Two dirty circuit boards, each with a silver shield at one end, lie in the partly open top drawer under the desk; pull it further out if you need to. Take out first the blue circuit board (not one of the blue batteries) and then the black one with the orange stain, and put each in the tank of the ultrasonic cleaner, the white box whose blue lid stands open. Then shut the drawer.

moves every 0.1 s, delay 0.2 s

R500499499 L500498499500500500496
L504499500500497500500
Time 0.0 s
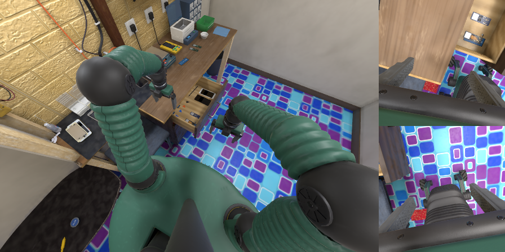C564 R543656310500600500590500457110e547544246 L465656362500600500590500457110e461547295 E526564

L510501503500492500492
L516503506500487500500
L519504508500483500493
L521503509501480500500
L522504508501480500494
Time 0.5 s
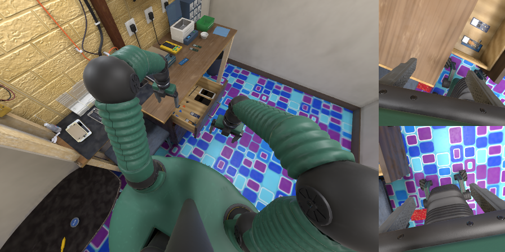C564 R542656310500600500590500457110e547544246 L470657364500600500596500473093e463548298 E526564

L522504509500480500500
L522504509500480500493
L522504509501481500500
L522504509501481500494
L522504509501480500500
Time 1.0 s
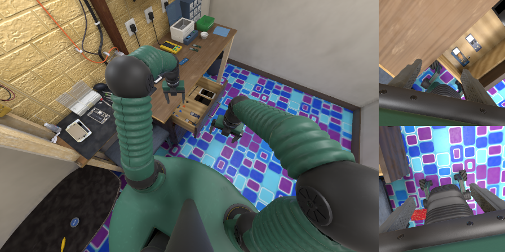C564 R542656310500600500590500457110e547544245 L482660369500600500600500509080e469552303 E526564

L522504509500480500493
L522504509500481499500
L521504509501481499494
L520505508501480500500
L519506507501480500493
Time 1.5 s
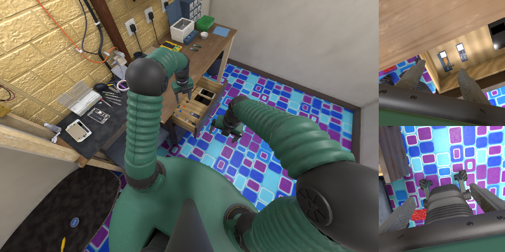C564 R542656310500600500590500457110e547544245 L493663375500600500590500544061e476557308 E526564

L518508507500481500500
L517508507500481500494
L516509506501481500500
L515510506501480500496
L514516506501483500500
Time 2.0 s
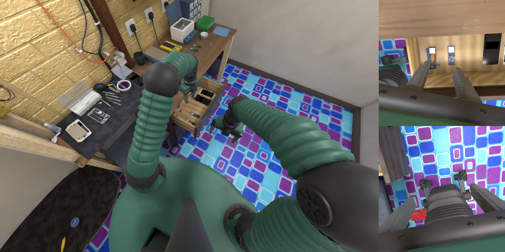C564 R542656310500600500590500457110e547544245 L502668379500600500569500573048e484563312 E526564

L517523507501487500500
L516535507501491500500
L514546505
L509553503
L504555501
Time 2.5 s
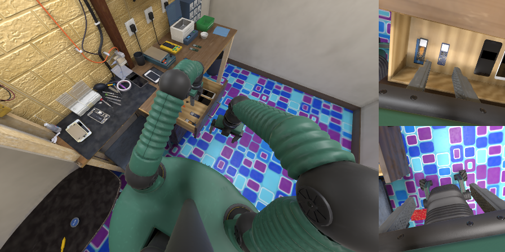C564 R542656310500600500590500457110e547544245 L510684382499600500551501586044e491575318 E526564

L500549500
L500537499
L500522499
L500508499
hold
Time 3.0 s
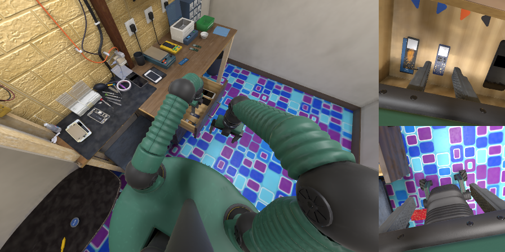C564 R542656310500600500590500457110e547544245 L511706383499600500552500586044e494588325 E526564

hold
hold
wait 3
L500497499
hold
hold
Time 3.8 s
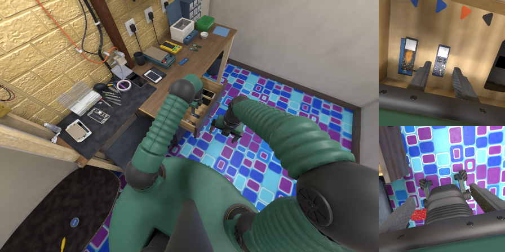C564 R542656310500600500590500457110e547544245 L511707383500600500552500585044e494588325 E526564

L500501498
L500513497
L501527496499500499500
L501532497
L500529498
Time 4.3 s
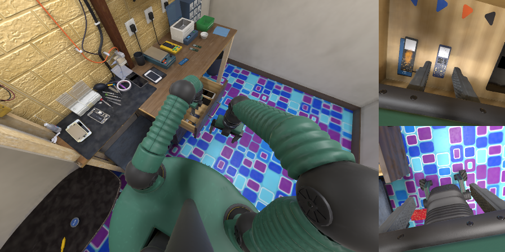C564 R542656310500600500590500457110e547544246 L511712382500600500552500585044e494592326 E526564

L500519498
L500510499
hold
L500501499
hold
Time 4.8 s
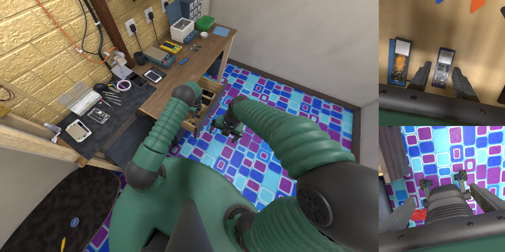C564 R542656310500600500590500457110e547544246 L511721382501600500552500585044e494598329 E526564

hold
L500500499
L500498499500501500460
L500498499500501500460
L500498499500500500460
L500498499500500500470
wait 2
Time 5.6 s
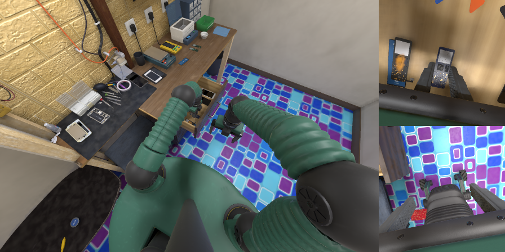C564 R542656310500600500590500457110e547544245 L511721382500600500552500585029e494598328 E526564

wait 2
L499488499
L499476499
L500460499
L500449499
L500442500
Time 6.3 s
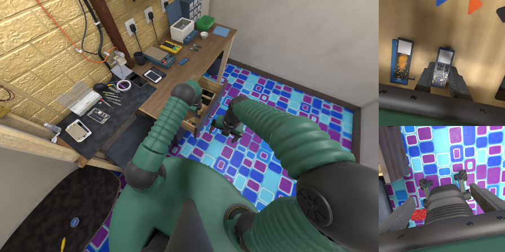C564 R542656310500600500590500457110e547544245 L511715382501600500553500585029e494591326 E526564

L500442499499501501500
L500454499500507501500
L500467500501514502500
L499476500501518503500
L499478499501520503500
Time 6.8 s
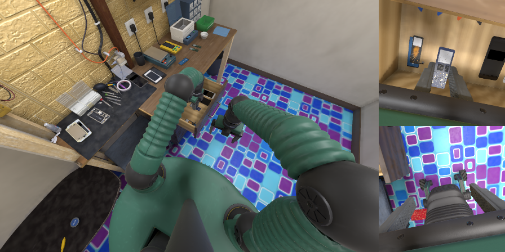C564 R542656310500600500590500457110e547544246 L511690382500600501558499581029e491576319 E526564

L499479498501520502500
L498479498501520502500
L498479498502520502500
L498480497502520503500
L498480497502519503500
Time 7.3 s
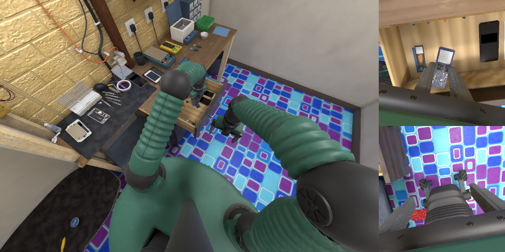C564 R542656310500600500590500457110e547544245 L510679382497600504583501556029e489570315 E526564

L498480496501519502500
L497481495501520502500
L496481495501520502500
L497481495501520503500
L497481494502519503500
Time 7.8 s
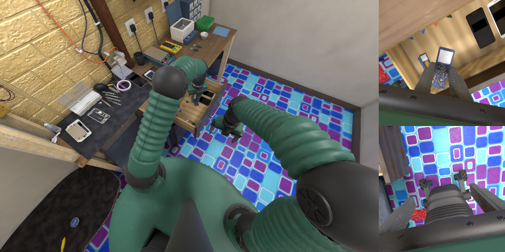C564 R542656310500600500590500457110e547544245 L509670380495600509597503523029e485563310 E526564

L496481493502519502500
L496481493501520502500
L495482493501520502500
L495483492501520502500
L495482491502519503500
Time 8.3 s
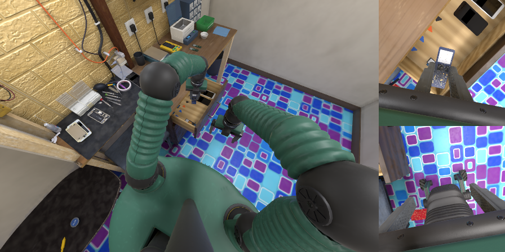C564 R542656310500600500590500457110e547544246 L507660377495599513599507487029e481556304 E526564

L495482491502519503500
L495482491501520502500
L495482490501520502500
L495483489501520502500
L494483489502519503500
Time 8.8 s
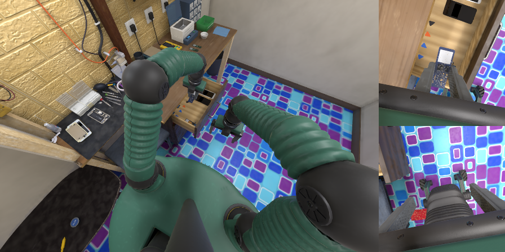C564 R542656310500600500590500457110e547544246 L504652373497598518588511453029e475550297 E526564

L494483489501519503500
L493484488501520502500
L493484488501520502500
L494483488502519502500
L495483488501519502500
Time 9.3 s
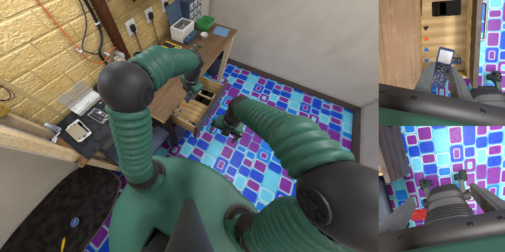C564 R542656310500600500590500457110e547544246 L501644368500598522565516426029e469545288 E526564

L494484489501519503500
L495487491501516502500
L497490493501512501500
L499494496500506501500
L499497498
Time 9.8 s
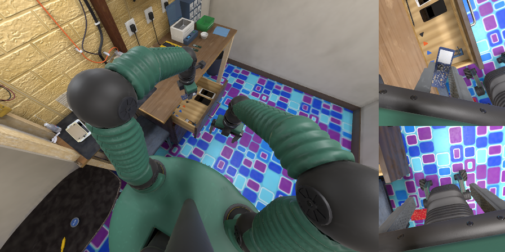C564 R542656311500600500590500457110e547544246 L498637363504597524537521410029e465542280 E526564

hold
hold
hold
hold
Re505500500
hold
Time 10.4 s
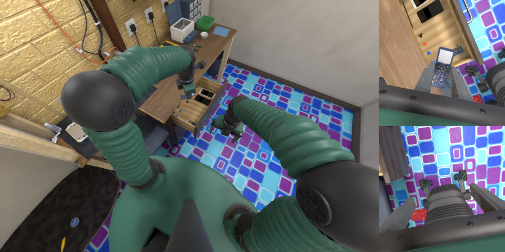C564 R542656311500600500590500457110e547544246 L498636363504597523534521408029e465542280 E526564

Re508500501
hold
hold
hold
hold
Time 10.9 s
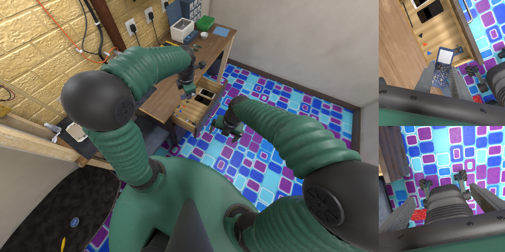C564 R542656311500600500590500457110e549544246 L498636363504597523534521408029e465542280 E526564

B503498502
B507494504
B510490507
R503499499 B514486510
B519482512
L502498498 B523479515
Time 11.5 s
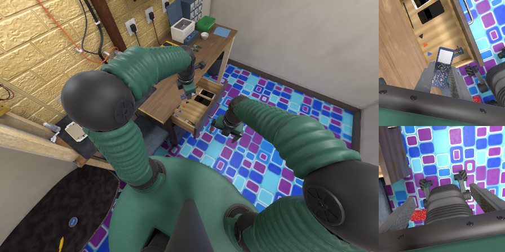C564 R543656310500600500590500457110e552544246 L499636362504597523534521408029e467542280 E526564

B526476517
B530473519
B534470522
B537467524
B540464526
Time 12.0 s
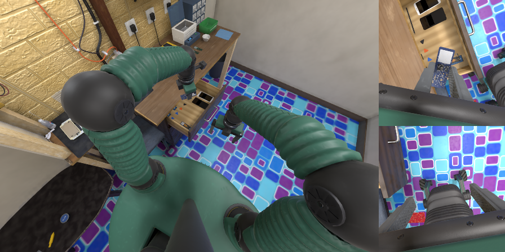C564 R543656311500600500590500457110e552544248 L499636362504597523534521408029e468542281 E526564

B543462528
B545459529
B547457531
B549456532
B551455533
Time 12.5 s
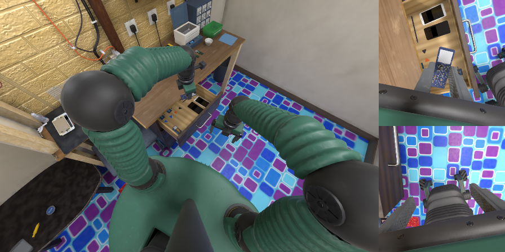C564 R543656310500600500590500457110e553544248 L498636362504597523534521408029e469542281 E526564

B553453534
B554452535
B555452535
B555451535
B555451536
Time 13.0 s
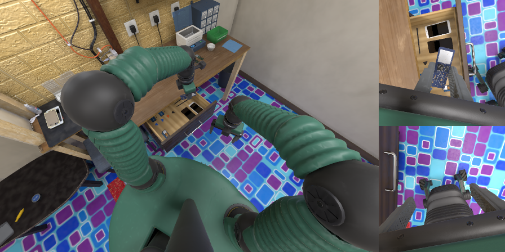C564 R542656311500600500590500457110e553544248 L498636362504597523534521408029e468542281 E526564

B555451536
B555452535
B554452535
B553453534
B551455533
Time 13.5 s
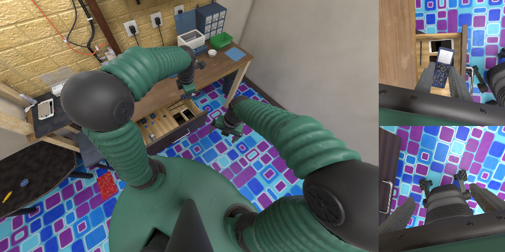C564 R542656311500600500590500457110e552544248 L498636362504597523534521408029e468542281 E526564

B550456532
B548458531
B545460529
B542462527
B539464525
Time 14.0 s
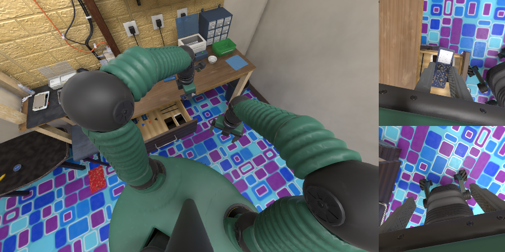C564 R542656310500600500590500457110e551544248 L498636362503597523534521408029e467542281 E526564

B536467524
B533470522
B530473519
B526477517
B522480515
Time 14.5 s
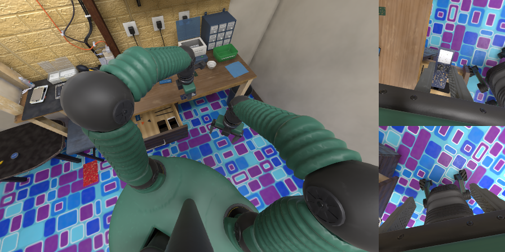C564 R542656310500600500590500457110e550544247 L498636362503597523534521408029e466542280 E526564

B518483512
B514487509
B510491507
B507494504
hold
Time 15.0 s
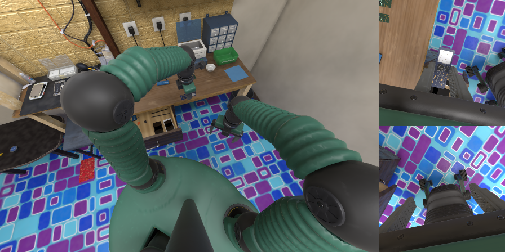C564 R542656310500600500590500457110e549544246 L498636362503597523534521408029e465542280 E526564

B505498502
B511497506
B519494510
B526492513
B534490517
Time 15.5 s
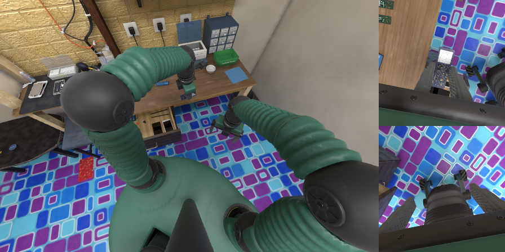C564 R543656311500600500590500457110e551544248 L498636363504597524534521408029e467542281 E526564

B541489521
B547487523
B552485526
B557484529
B562483530
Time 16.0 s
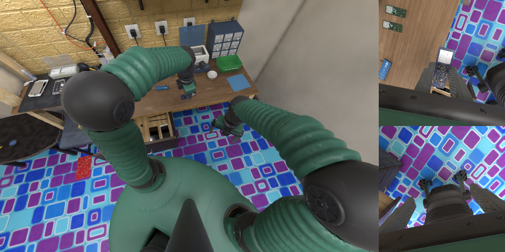C564 R543656311500600500590500457110e552544249 L498636363504597523534521408029e467542282 E526564

B565482532
B567482533
B568482534
B568482534
B567481534
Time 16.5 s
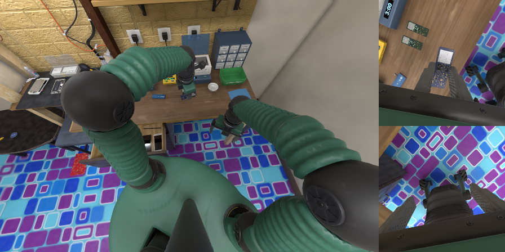C564 R542656311500600500590500457110e551544250 L498636363504597523534521408029e467542283 E526564

B566482533
B564482531
B561483530
B557484528
B551486526
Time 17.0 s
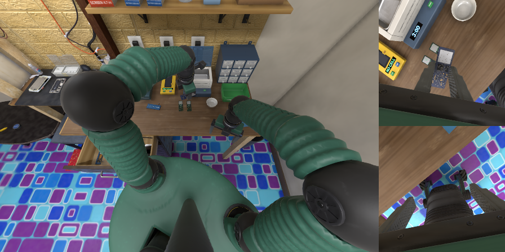C564 R542656310500600500590500457110e551544249 L498636362504597523534521408029e466542282 E526564

B545487523
B540489520
B533491516
B526492513
B518494509
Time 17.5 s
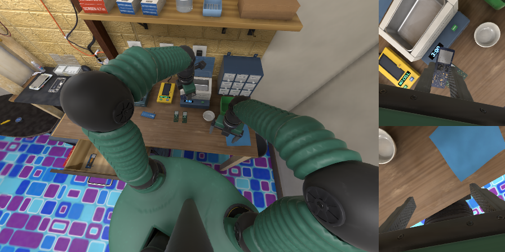C564 R542656310500600500590500457110e550544247 L498636362503597523534521408029e465542280 E526564

B510497505
hold
hold
hold
hold
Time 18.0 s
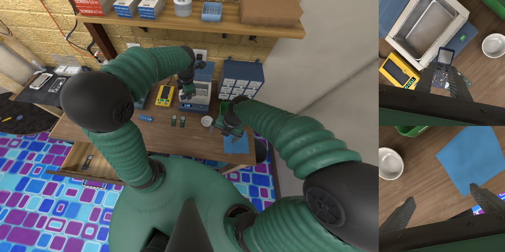C564 R542656310500600500590500457110e549544246 L498636362503597523534521408029e465542279 E526564

hold
hold
hold
E505498
E525491
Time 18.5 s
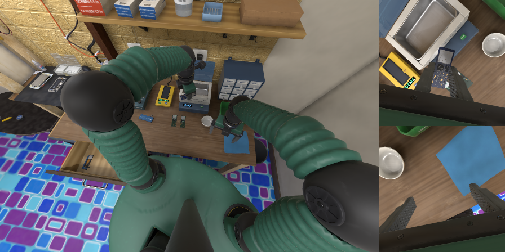C564 R542656310500600500590500457110e549544246 L498636362504597523534521408029e465542280 E526564

E551481
E567475
E562477
hold
hold
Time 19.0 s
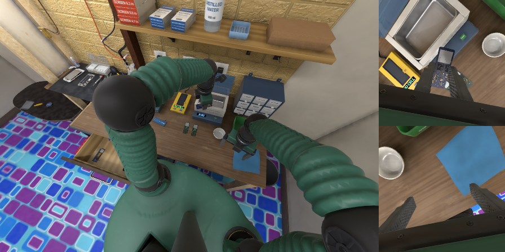C559 R559657297500600500578500437110e551545232 L528638358509597522512521403029e477543285 E539559

hold
hold
hold
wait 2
L504500507502504501500
L509502516504509502500
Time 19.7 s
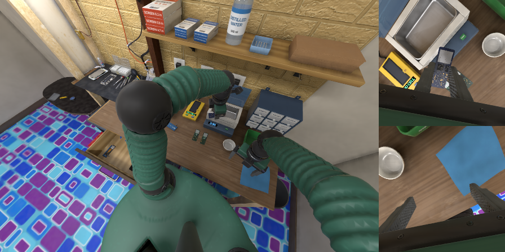C558 R563658293500600500573500432110e551546229 L536638355510597521506521402029e480544286 E543557

L514504524505514502500
L516504528506516502500
L517504530507517502500
L517505530508517502500
L516506528508517502500
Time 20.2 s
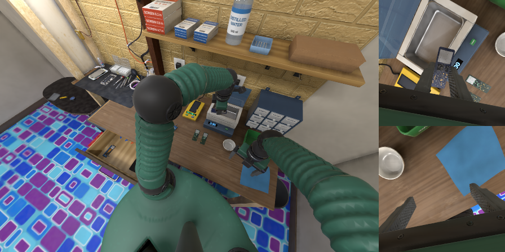C558 R563658293500600500573500432110e551546229 L543641368512596526481528406029e486547295 E543557

L515509525506517503500
L511515517499512504500
L506522509491505506500
L502527502487501506500
L500529499487500506500
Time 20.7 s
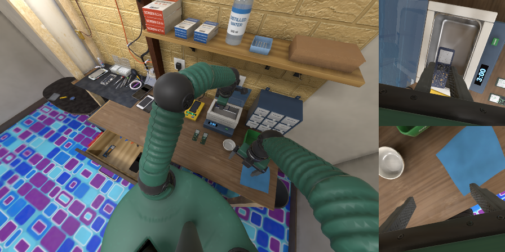C558 R563658293500600500573500432110e551546229 L550648379511596524458527413029e493555308 E543557

L498527497489500505500
L498525496491500504500
L499518497494500503500
L500511498
L500504498
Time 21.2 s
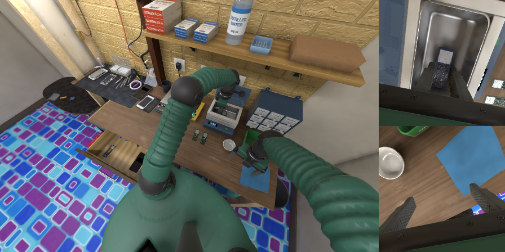C558 R563658292500600500573500432110e550546228 L549662378503600505457506410029e498566320 E543557

hold
hold
hold
L500499499500500500510
L500499499500500500508
hold
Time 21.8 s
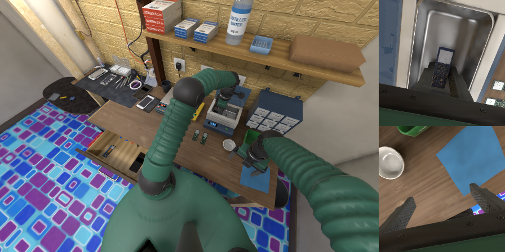C558 R563658292500600500573500432110e551546229 L549664378502600505457506410029e499567320 E543557

hold
hold
hold
L501486501503500498500
L501474502507500496500
L501466501511500495500
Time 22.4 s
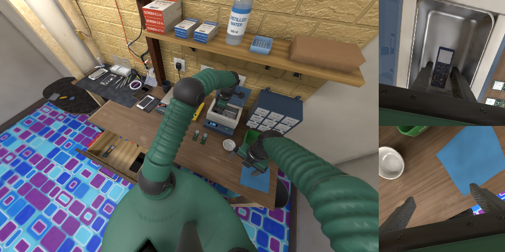C558 R563658292500600500573500432110e550546228 L549662378503600506457507410037e498566319 E543557

L500466500513500495500
L500466500515500493500
L497469497515499492500
L484476484508495494500
L469484471500490497500
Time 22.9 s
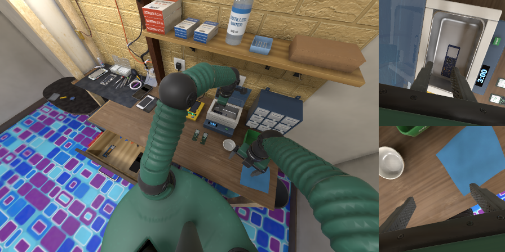C558 R563658292500600500573500432110e550546229 L549646379514595529460532414037e490552305 E543557

L458492465495487498500
L453498464493486499500
L449501467493486499500
L447503471493486499500
L445504478494487500500
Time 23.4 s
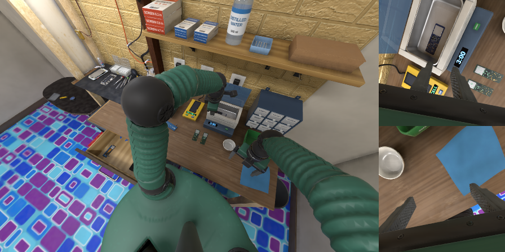C558 R563658293500600500573500432110e551546229 L529642363513595528480530407037e478543287 E543557

L443505483495487500500
L442507488496488500500
L441508490496488500500
L441508492496488501500
L441507492497488501500
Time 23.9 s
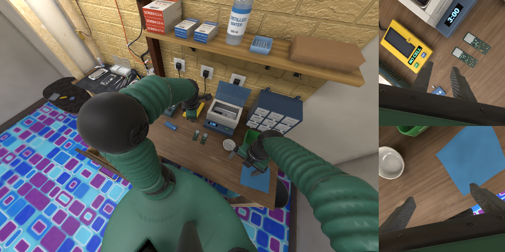C558 R563658293500600500573500432110e551546229 L500646355509597523503523403037e471541275 E543557

L441507492497488501500
L441507492497488500500
L441508492497488500500
L441508492497488501500
L441507492497488501500
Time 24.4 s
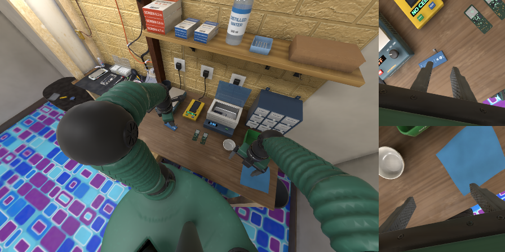C558 R563658293500600500573500432110e551546229 L469651352505598520523518404037e468541272 E543557

L441507492497488501500
L441507492497488501500
L441507493497487501500
L441507493497488500500
L441508492497488500500
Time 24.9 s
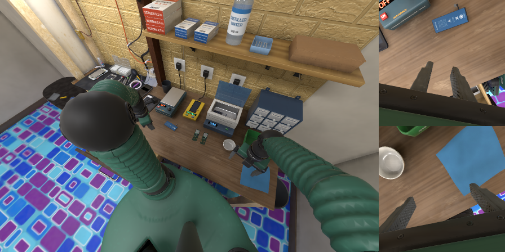C558 R563658293500600500573500432110e551546229 L442655348502599516541514410037e466541278 E543557

L440508492497488501500
L441507492497488501500
L441507492498488501500
L441507492498488500500
L441507492498488500500
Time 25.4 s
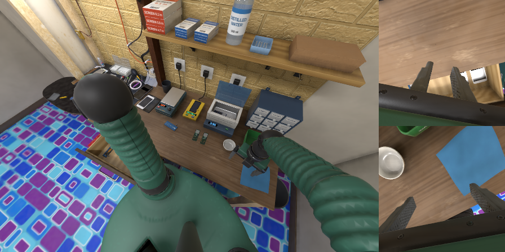C558 R564658293500600500573500432110e551546229 L409660344500599510562508422037e458546296 E543557

L442507492497488501500
L442507492497488501500
L442508492498488501500
L443511492498487500500
L445516493498487500500
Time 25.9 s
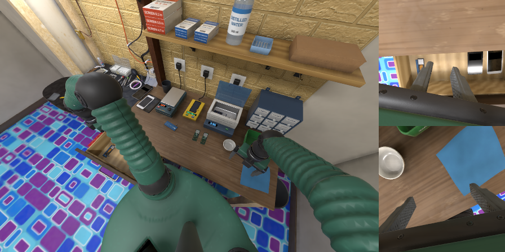C558 R564658293500600500573500432110e551546229 L379664340498600505577504436037e443557310 E543557

L450526494498488501500
L458537495498491501500
L471546496499495501500
L482552497
L492556499
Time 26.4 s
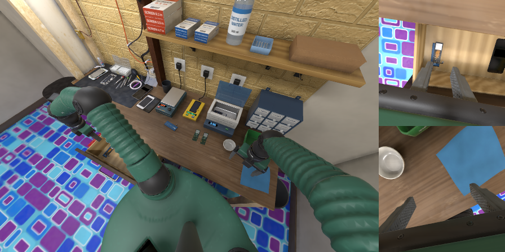C558 R564658292500600500573500432110e552546229 L356680337499600500587501451037e424576317 E543557

L498555500501500501500
L501546500
L501533500
L501517500
hold
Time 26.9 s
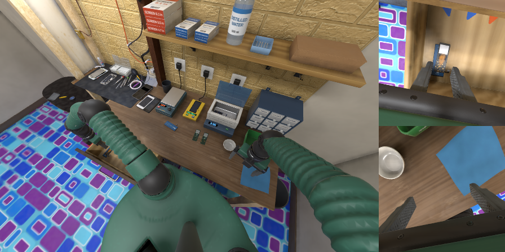C558 R564658292500600500573500432110e552546229 L354705337498600501587502451037e416590320 E543557

hold
hold
hold
L499513500500498499500
L499528499500497498500
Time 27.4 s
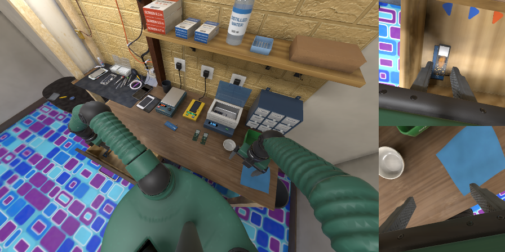C558 R564658292500600500573500432110e552546229 L354707337498600501587502451037e416591320 E543557

L500534498
L500528499500499500500
L500519500
L500511500
L500504499
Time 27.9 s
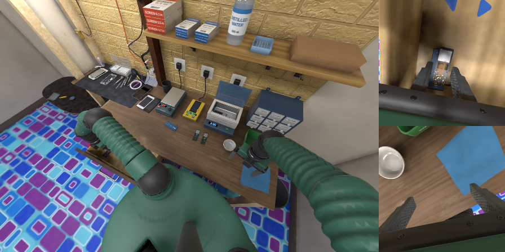C558 R564658292500600500573500432110e552546229 L354721337500600500589500454037e412603320 E543557

L500500499
hold
hold
L500499499
L500498499500500499463
hold
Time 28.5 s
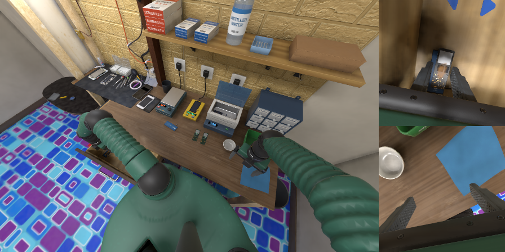C558 R564658293500600500573500432110e551546229 L353722337499600501589501454037e411603321 E543557

L500498499500500500500
hold
hold
hold
L500488499
L500476499e507487503
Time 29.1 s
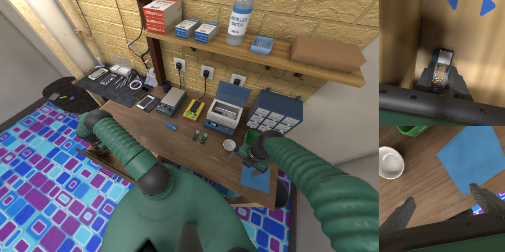C558 R564658292500600500573500432110e552546229 L354722337500600500589500454029e411603320 E543557

L501460499e509477502
L502449499
L501442499
L501441499
L503440499500503499500
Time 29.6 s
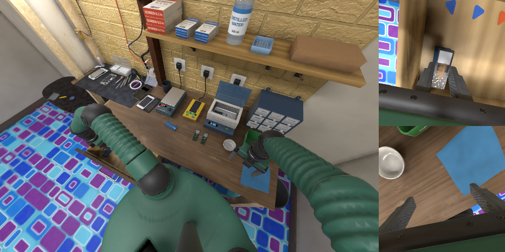C558 R564658292500600500573500432110e552546229 L354705337499600501589501454029e417589319 E543557

L506440500501507499500
L516443500502510500500
L526448501502511500500
L539457502502511499500e533464490
L548467502502510499500
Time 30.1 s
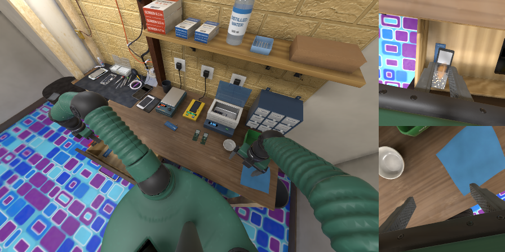C558 R564658292500600500573500432110e552546229 L358676337499600503584503445029e427569313 E543557

L555478503502509499500
L558484503501509499500
L559488503501509499500
L559489503501509499500
L559489503502509499500
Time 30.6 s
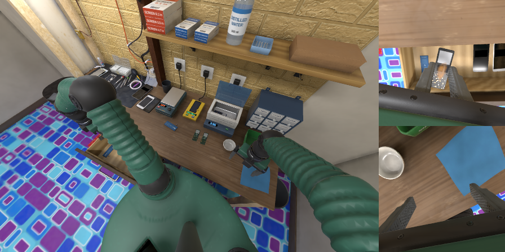C558 R564658292500600500573500432110e551546229 L381663339499600507574505433029e443555307 E543557

L560489503502509500500
L560490503501509500500
L559490503501509499500
L559489503502509499500
L559489503502509499500
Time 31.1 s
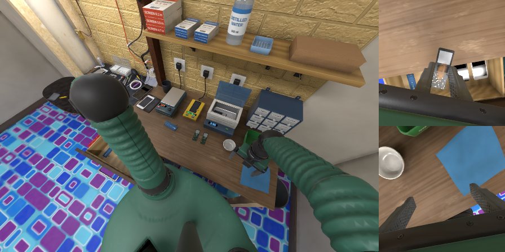C558 R564658293500600500573500432110e551546229 L414658342500599511562508422029e461544289 E543557

L559489503502509499500
L559489503502509499500
L559489503502509500500
L560489503502509500500
L560489503502508499500
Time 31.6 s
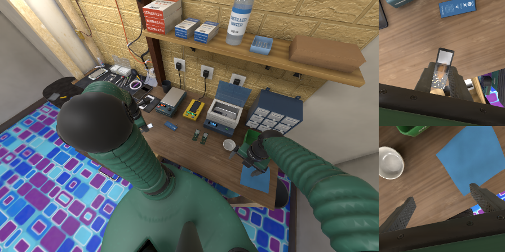C558 R564658293500600500573500432110e551546229 L444653344502599514549512413029e466541273 E543557

L559489503502508499500
L559489503502509499500
L560489503502509499500
L560489503502509499500
L560489503502509499500
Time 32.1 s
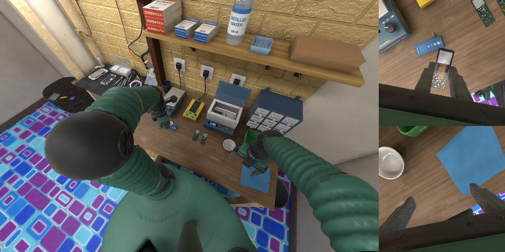C558 R563658293500600500573500432110e551546229 L474648346504598517535515408029e468541267 E543557

L560489503502509499500
L560488503502509499500
L560489503502509499500
L560489503502509499500
L560489503502509499500
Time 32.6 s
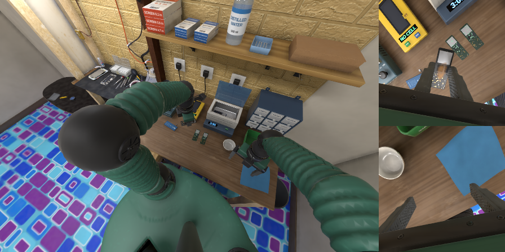C558 R563658293500600500573500432110e551546229 L505643349506598520521518404029e471541273 E543557

L558489503503509499500
L548491502502507499500
L535493501502505499500
L519496500501503499500
hold
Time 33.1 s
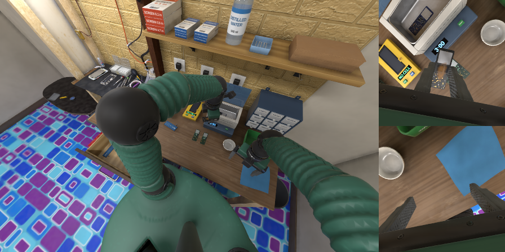C558 R563658293500600500573500432110e551546229 L532639351509597521507521402029e477542283 E543557

L501498499
hold
hold
L508501507502504501500
L517502516504509502500
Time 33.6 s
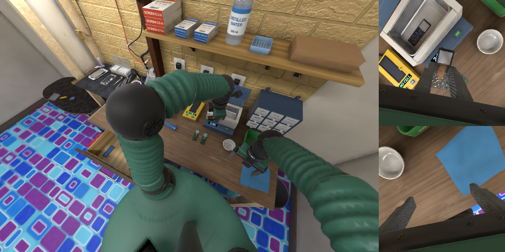C558 R563658293500600500573500432110e551546229 L535638351510597522505521402029e478543283 E543557

L526503524505513502500
L531504528506516502500
L534504530507517502500
L534504530508517502500
L533505529508517502500
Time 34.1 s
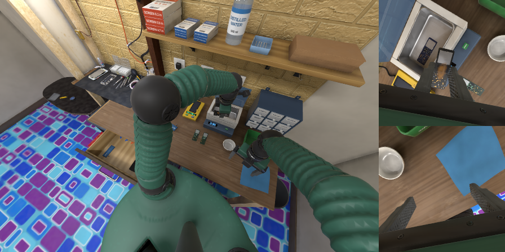C558 R563658293500600500573500432110e551546229 L546641361511596526485528405029e484546293 E543557

L530508526506516503500
L521515518499511504500
L511522508491506505500
L503526502487502506500
L500528498486500506500
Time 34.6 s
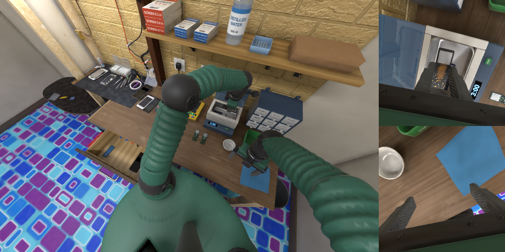C558 R563658293500600500573500432110e550546229 L561648374511596524459527413029e496557310 E543557

L499527496488500505500
L498524496491500504500
L499517498495500503500
L499511499
hold
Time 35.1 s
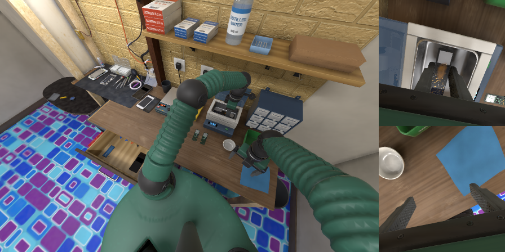C558 R563658292500600500573500432110e550546228 L560662373502600506458506410029e502569321 E543557

L500500498500500500500
L500499499
L500499499
hold
L500499499500500500510
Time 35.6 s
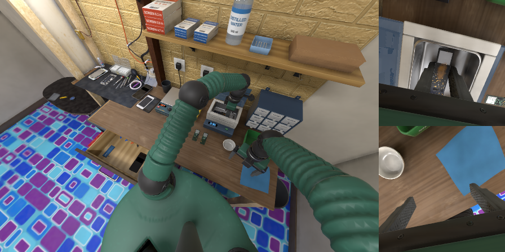C558 R563658292500600500573500432110e550546229 L560663373502600505458505410029e503570321 E543557

L500499499500500500508
hold
hold
hold
hold
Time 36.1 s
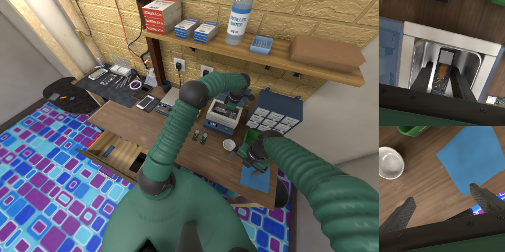C558 R563658293500600500573500432110e550546229 L560663374502600505458505410037e503570321 E543557

L500486500504500498500
L501474501508500496500
L501466501511500495500
L501466501512500494500
L500467500515500493500
L496470497515499492500
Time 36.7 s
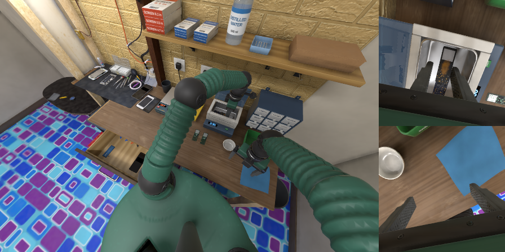C558 R563658292500600500573500432110e551546229 L561653374507598517458518411037e498561313 E543557

L482477483508494494500
L467485469500489497500
L457493463494487498500
L453498463492486498500
L450501467492486499500
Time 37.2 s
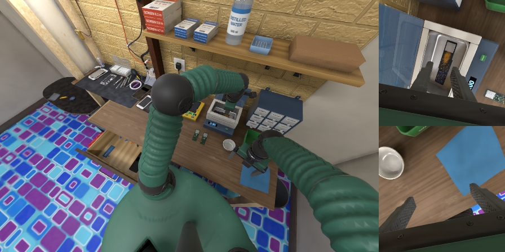C558 R563658293500600500573500432110e551546229 L552642366514594531470534411037e486547296 E543557

L447503472494487499500
L445504478495488498500
L443505483495488497500
L443506488496489497500
L442507491496489497500
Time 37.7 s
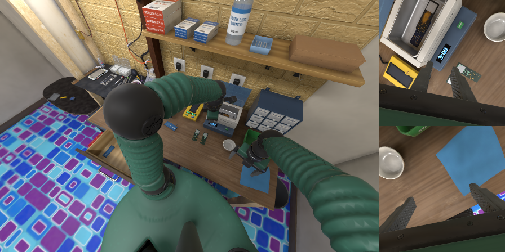C558 R563658293500600500573500432110e551546229 L525644352512596525493526404037e474542278 E543557

L442508492496489497500
L442508492496489497500
L443507492497489497500
L443507492497489497500
L442507492497489497500
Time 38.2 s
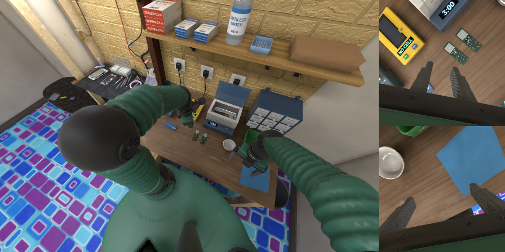C558 R563658293500600500573500432110e551546229 L496648348515596522514520403037e468541268 E543557

L442507492496489498500
L442507492496489498500
L443507491497489497500
L443508488497489497500
L443508485497488498500
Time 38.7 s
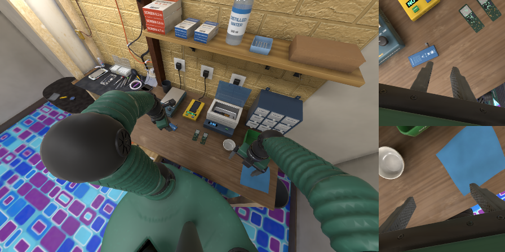C558 R563658293500600500573500432110e551546229 L469652345517597520532514406037e466541267 E543557

L444509483497488498500
L445509480497488497500
L446509477496488497500
L447510474496488497493
L449511471496488497500
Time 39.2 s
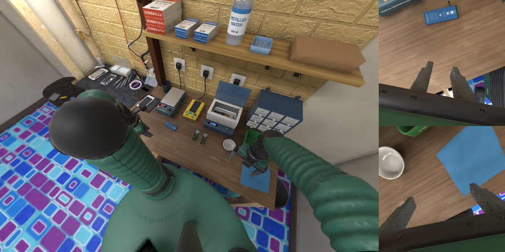C558 R563658293500600500573500432110e551546229 L438658336520596519554506416037e463542279 E543557

L451511468497488497491e479508526
L454510465497488497500e474509522
L455510463497488497494
L458511461497489497500
L460512459497489497494
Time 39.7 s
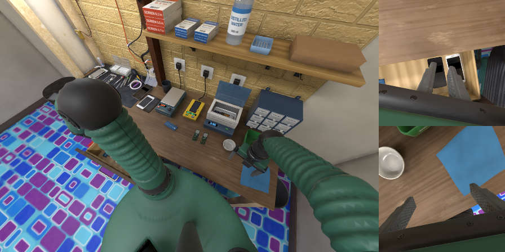C558 R564658293500600500573500432110e551546229 L413664320522596518570497429018e451546292 E543557

L462512457497489497500
L464512455496489497496
L466512454497489498500
L467515455497488498494
L470523458497488497500
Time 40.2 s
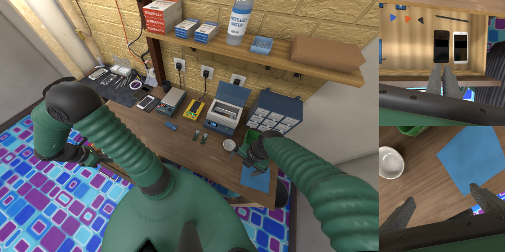C558 R564658293500600500573500432110e551546229 L393671298525595518583488445006e432556297 E543557

L474532463497489497500
L480543474498493498500e461537499
L487550483499497500500e466538500
L494555493
L498554499
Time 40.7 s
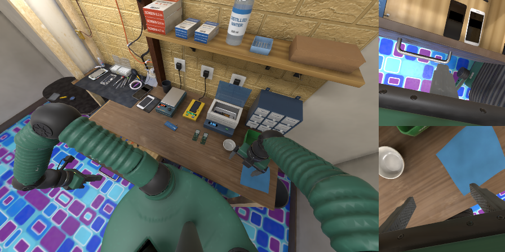C558 R564658293500600500573500432110e552546229 L380685281528594518590482460000e414570296 E543557

L501545502
L501532503
L501516503
L501505501
hold
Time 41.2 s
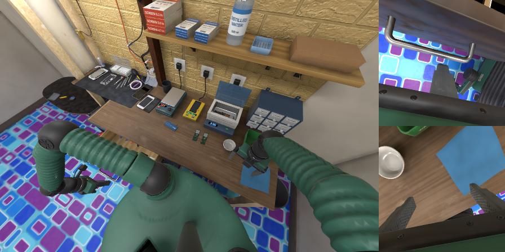C558 R564658293500600500573500432110e552546229 L379711280527594518590482460000e403587295 E543557

hold
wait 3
L501498500
hold
hold
hold
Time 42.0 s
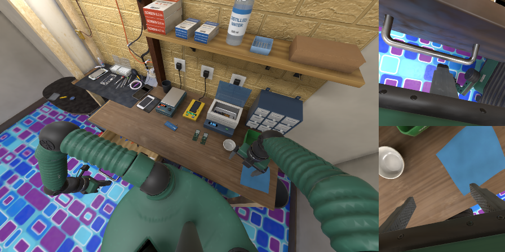C558 R564658293500600500573500432110e552546229 L379711280527595518590482460000e403586295 E543557

L505499508
L510500518
L514500526
L516499530e512495520
L520499539
L521499543
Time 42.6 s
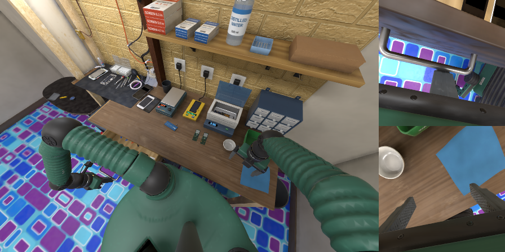C558 R564658293500600500573500432110e552546229 L383712288526595518590483461000e406584301 E543557

L522499545
L522498545
L523498545
L522498544
L521498541e519498521
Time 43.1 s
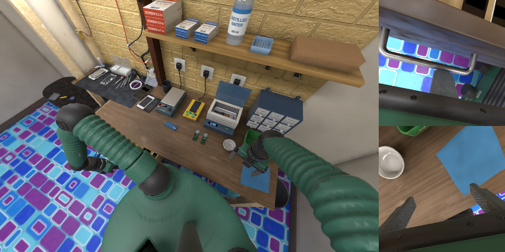C558 R564658293500600500573500432110e552546229 L393712309526595518590483461000e415580311 E543557

L519498537
L514498527
L509498518
L506498512
L506498511
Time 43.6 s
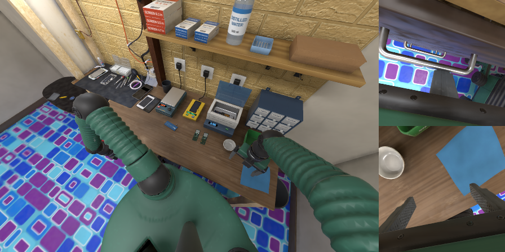C558 R564658293500600500573500432110e551546229 L401711325526595518590482460000e422579318 E543557

L504498507
hold
hold
L497495492500500500517
L491490480500500500540
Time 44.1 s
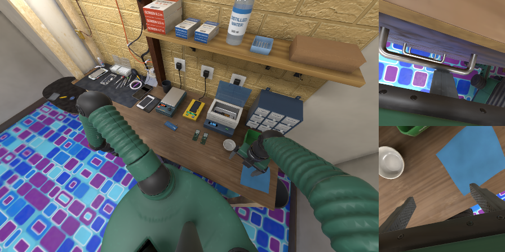C558 R564658293500600500573500432110e552546229 L402712329526595518590482461000e423579319 E543557

L485482467500500500540
L482473462500500500540
L484465464500500500540
L486462469500500499540
L490468476500500499540
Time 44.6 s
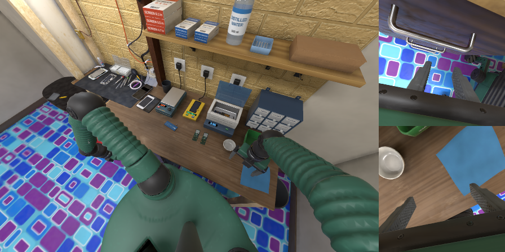C558 R564658293500600500573500432110e552546229 L396703316526595518590483461058e422572311 E543557

L493477483500500500530
L496487491
hold
hold
hold
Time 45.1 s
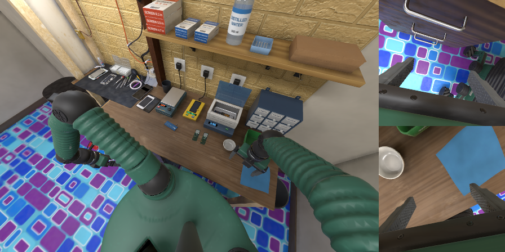C558 R564658293500600500573500432110e551546229 L392691307526595518590483461110e423567306 E543557

hold
hold
hold
hold
hold
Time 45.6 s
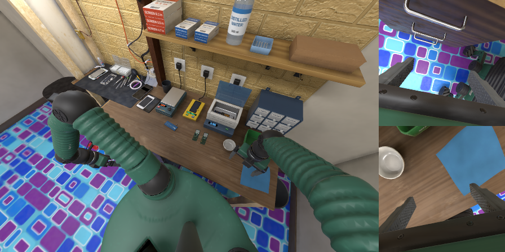C558 R564658293500600500573500432110e551546229 L392691307526595518590483461110e423567306 E543557

hold
hold
hold
hold
hold
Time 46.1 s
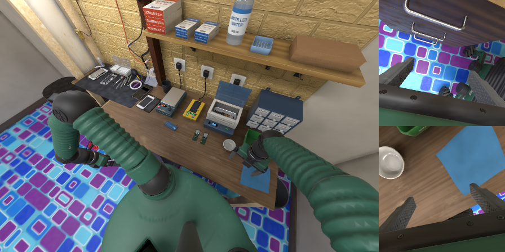C558 R564658293500600500573500432110e551546229 L392691307526595518590483461110e423567306 E543557

done
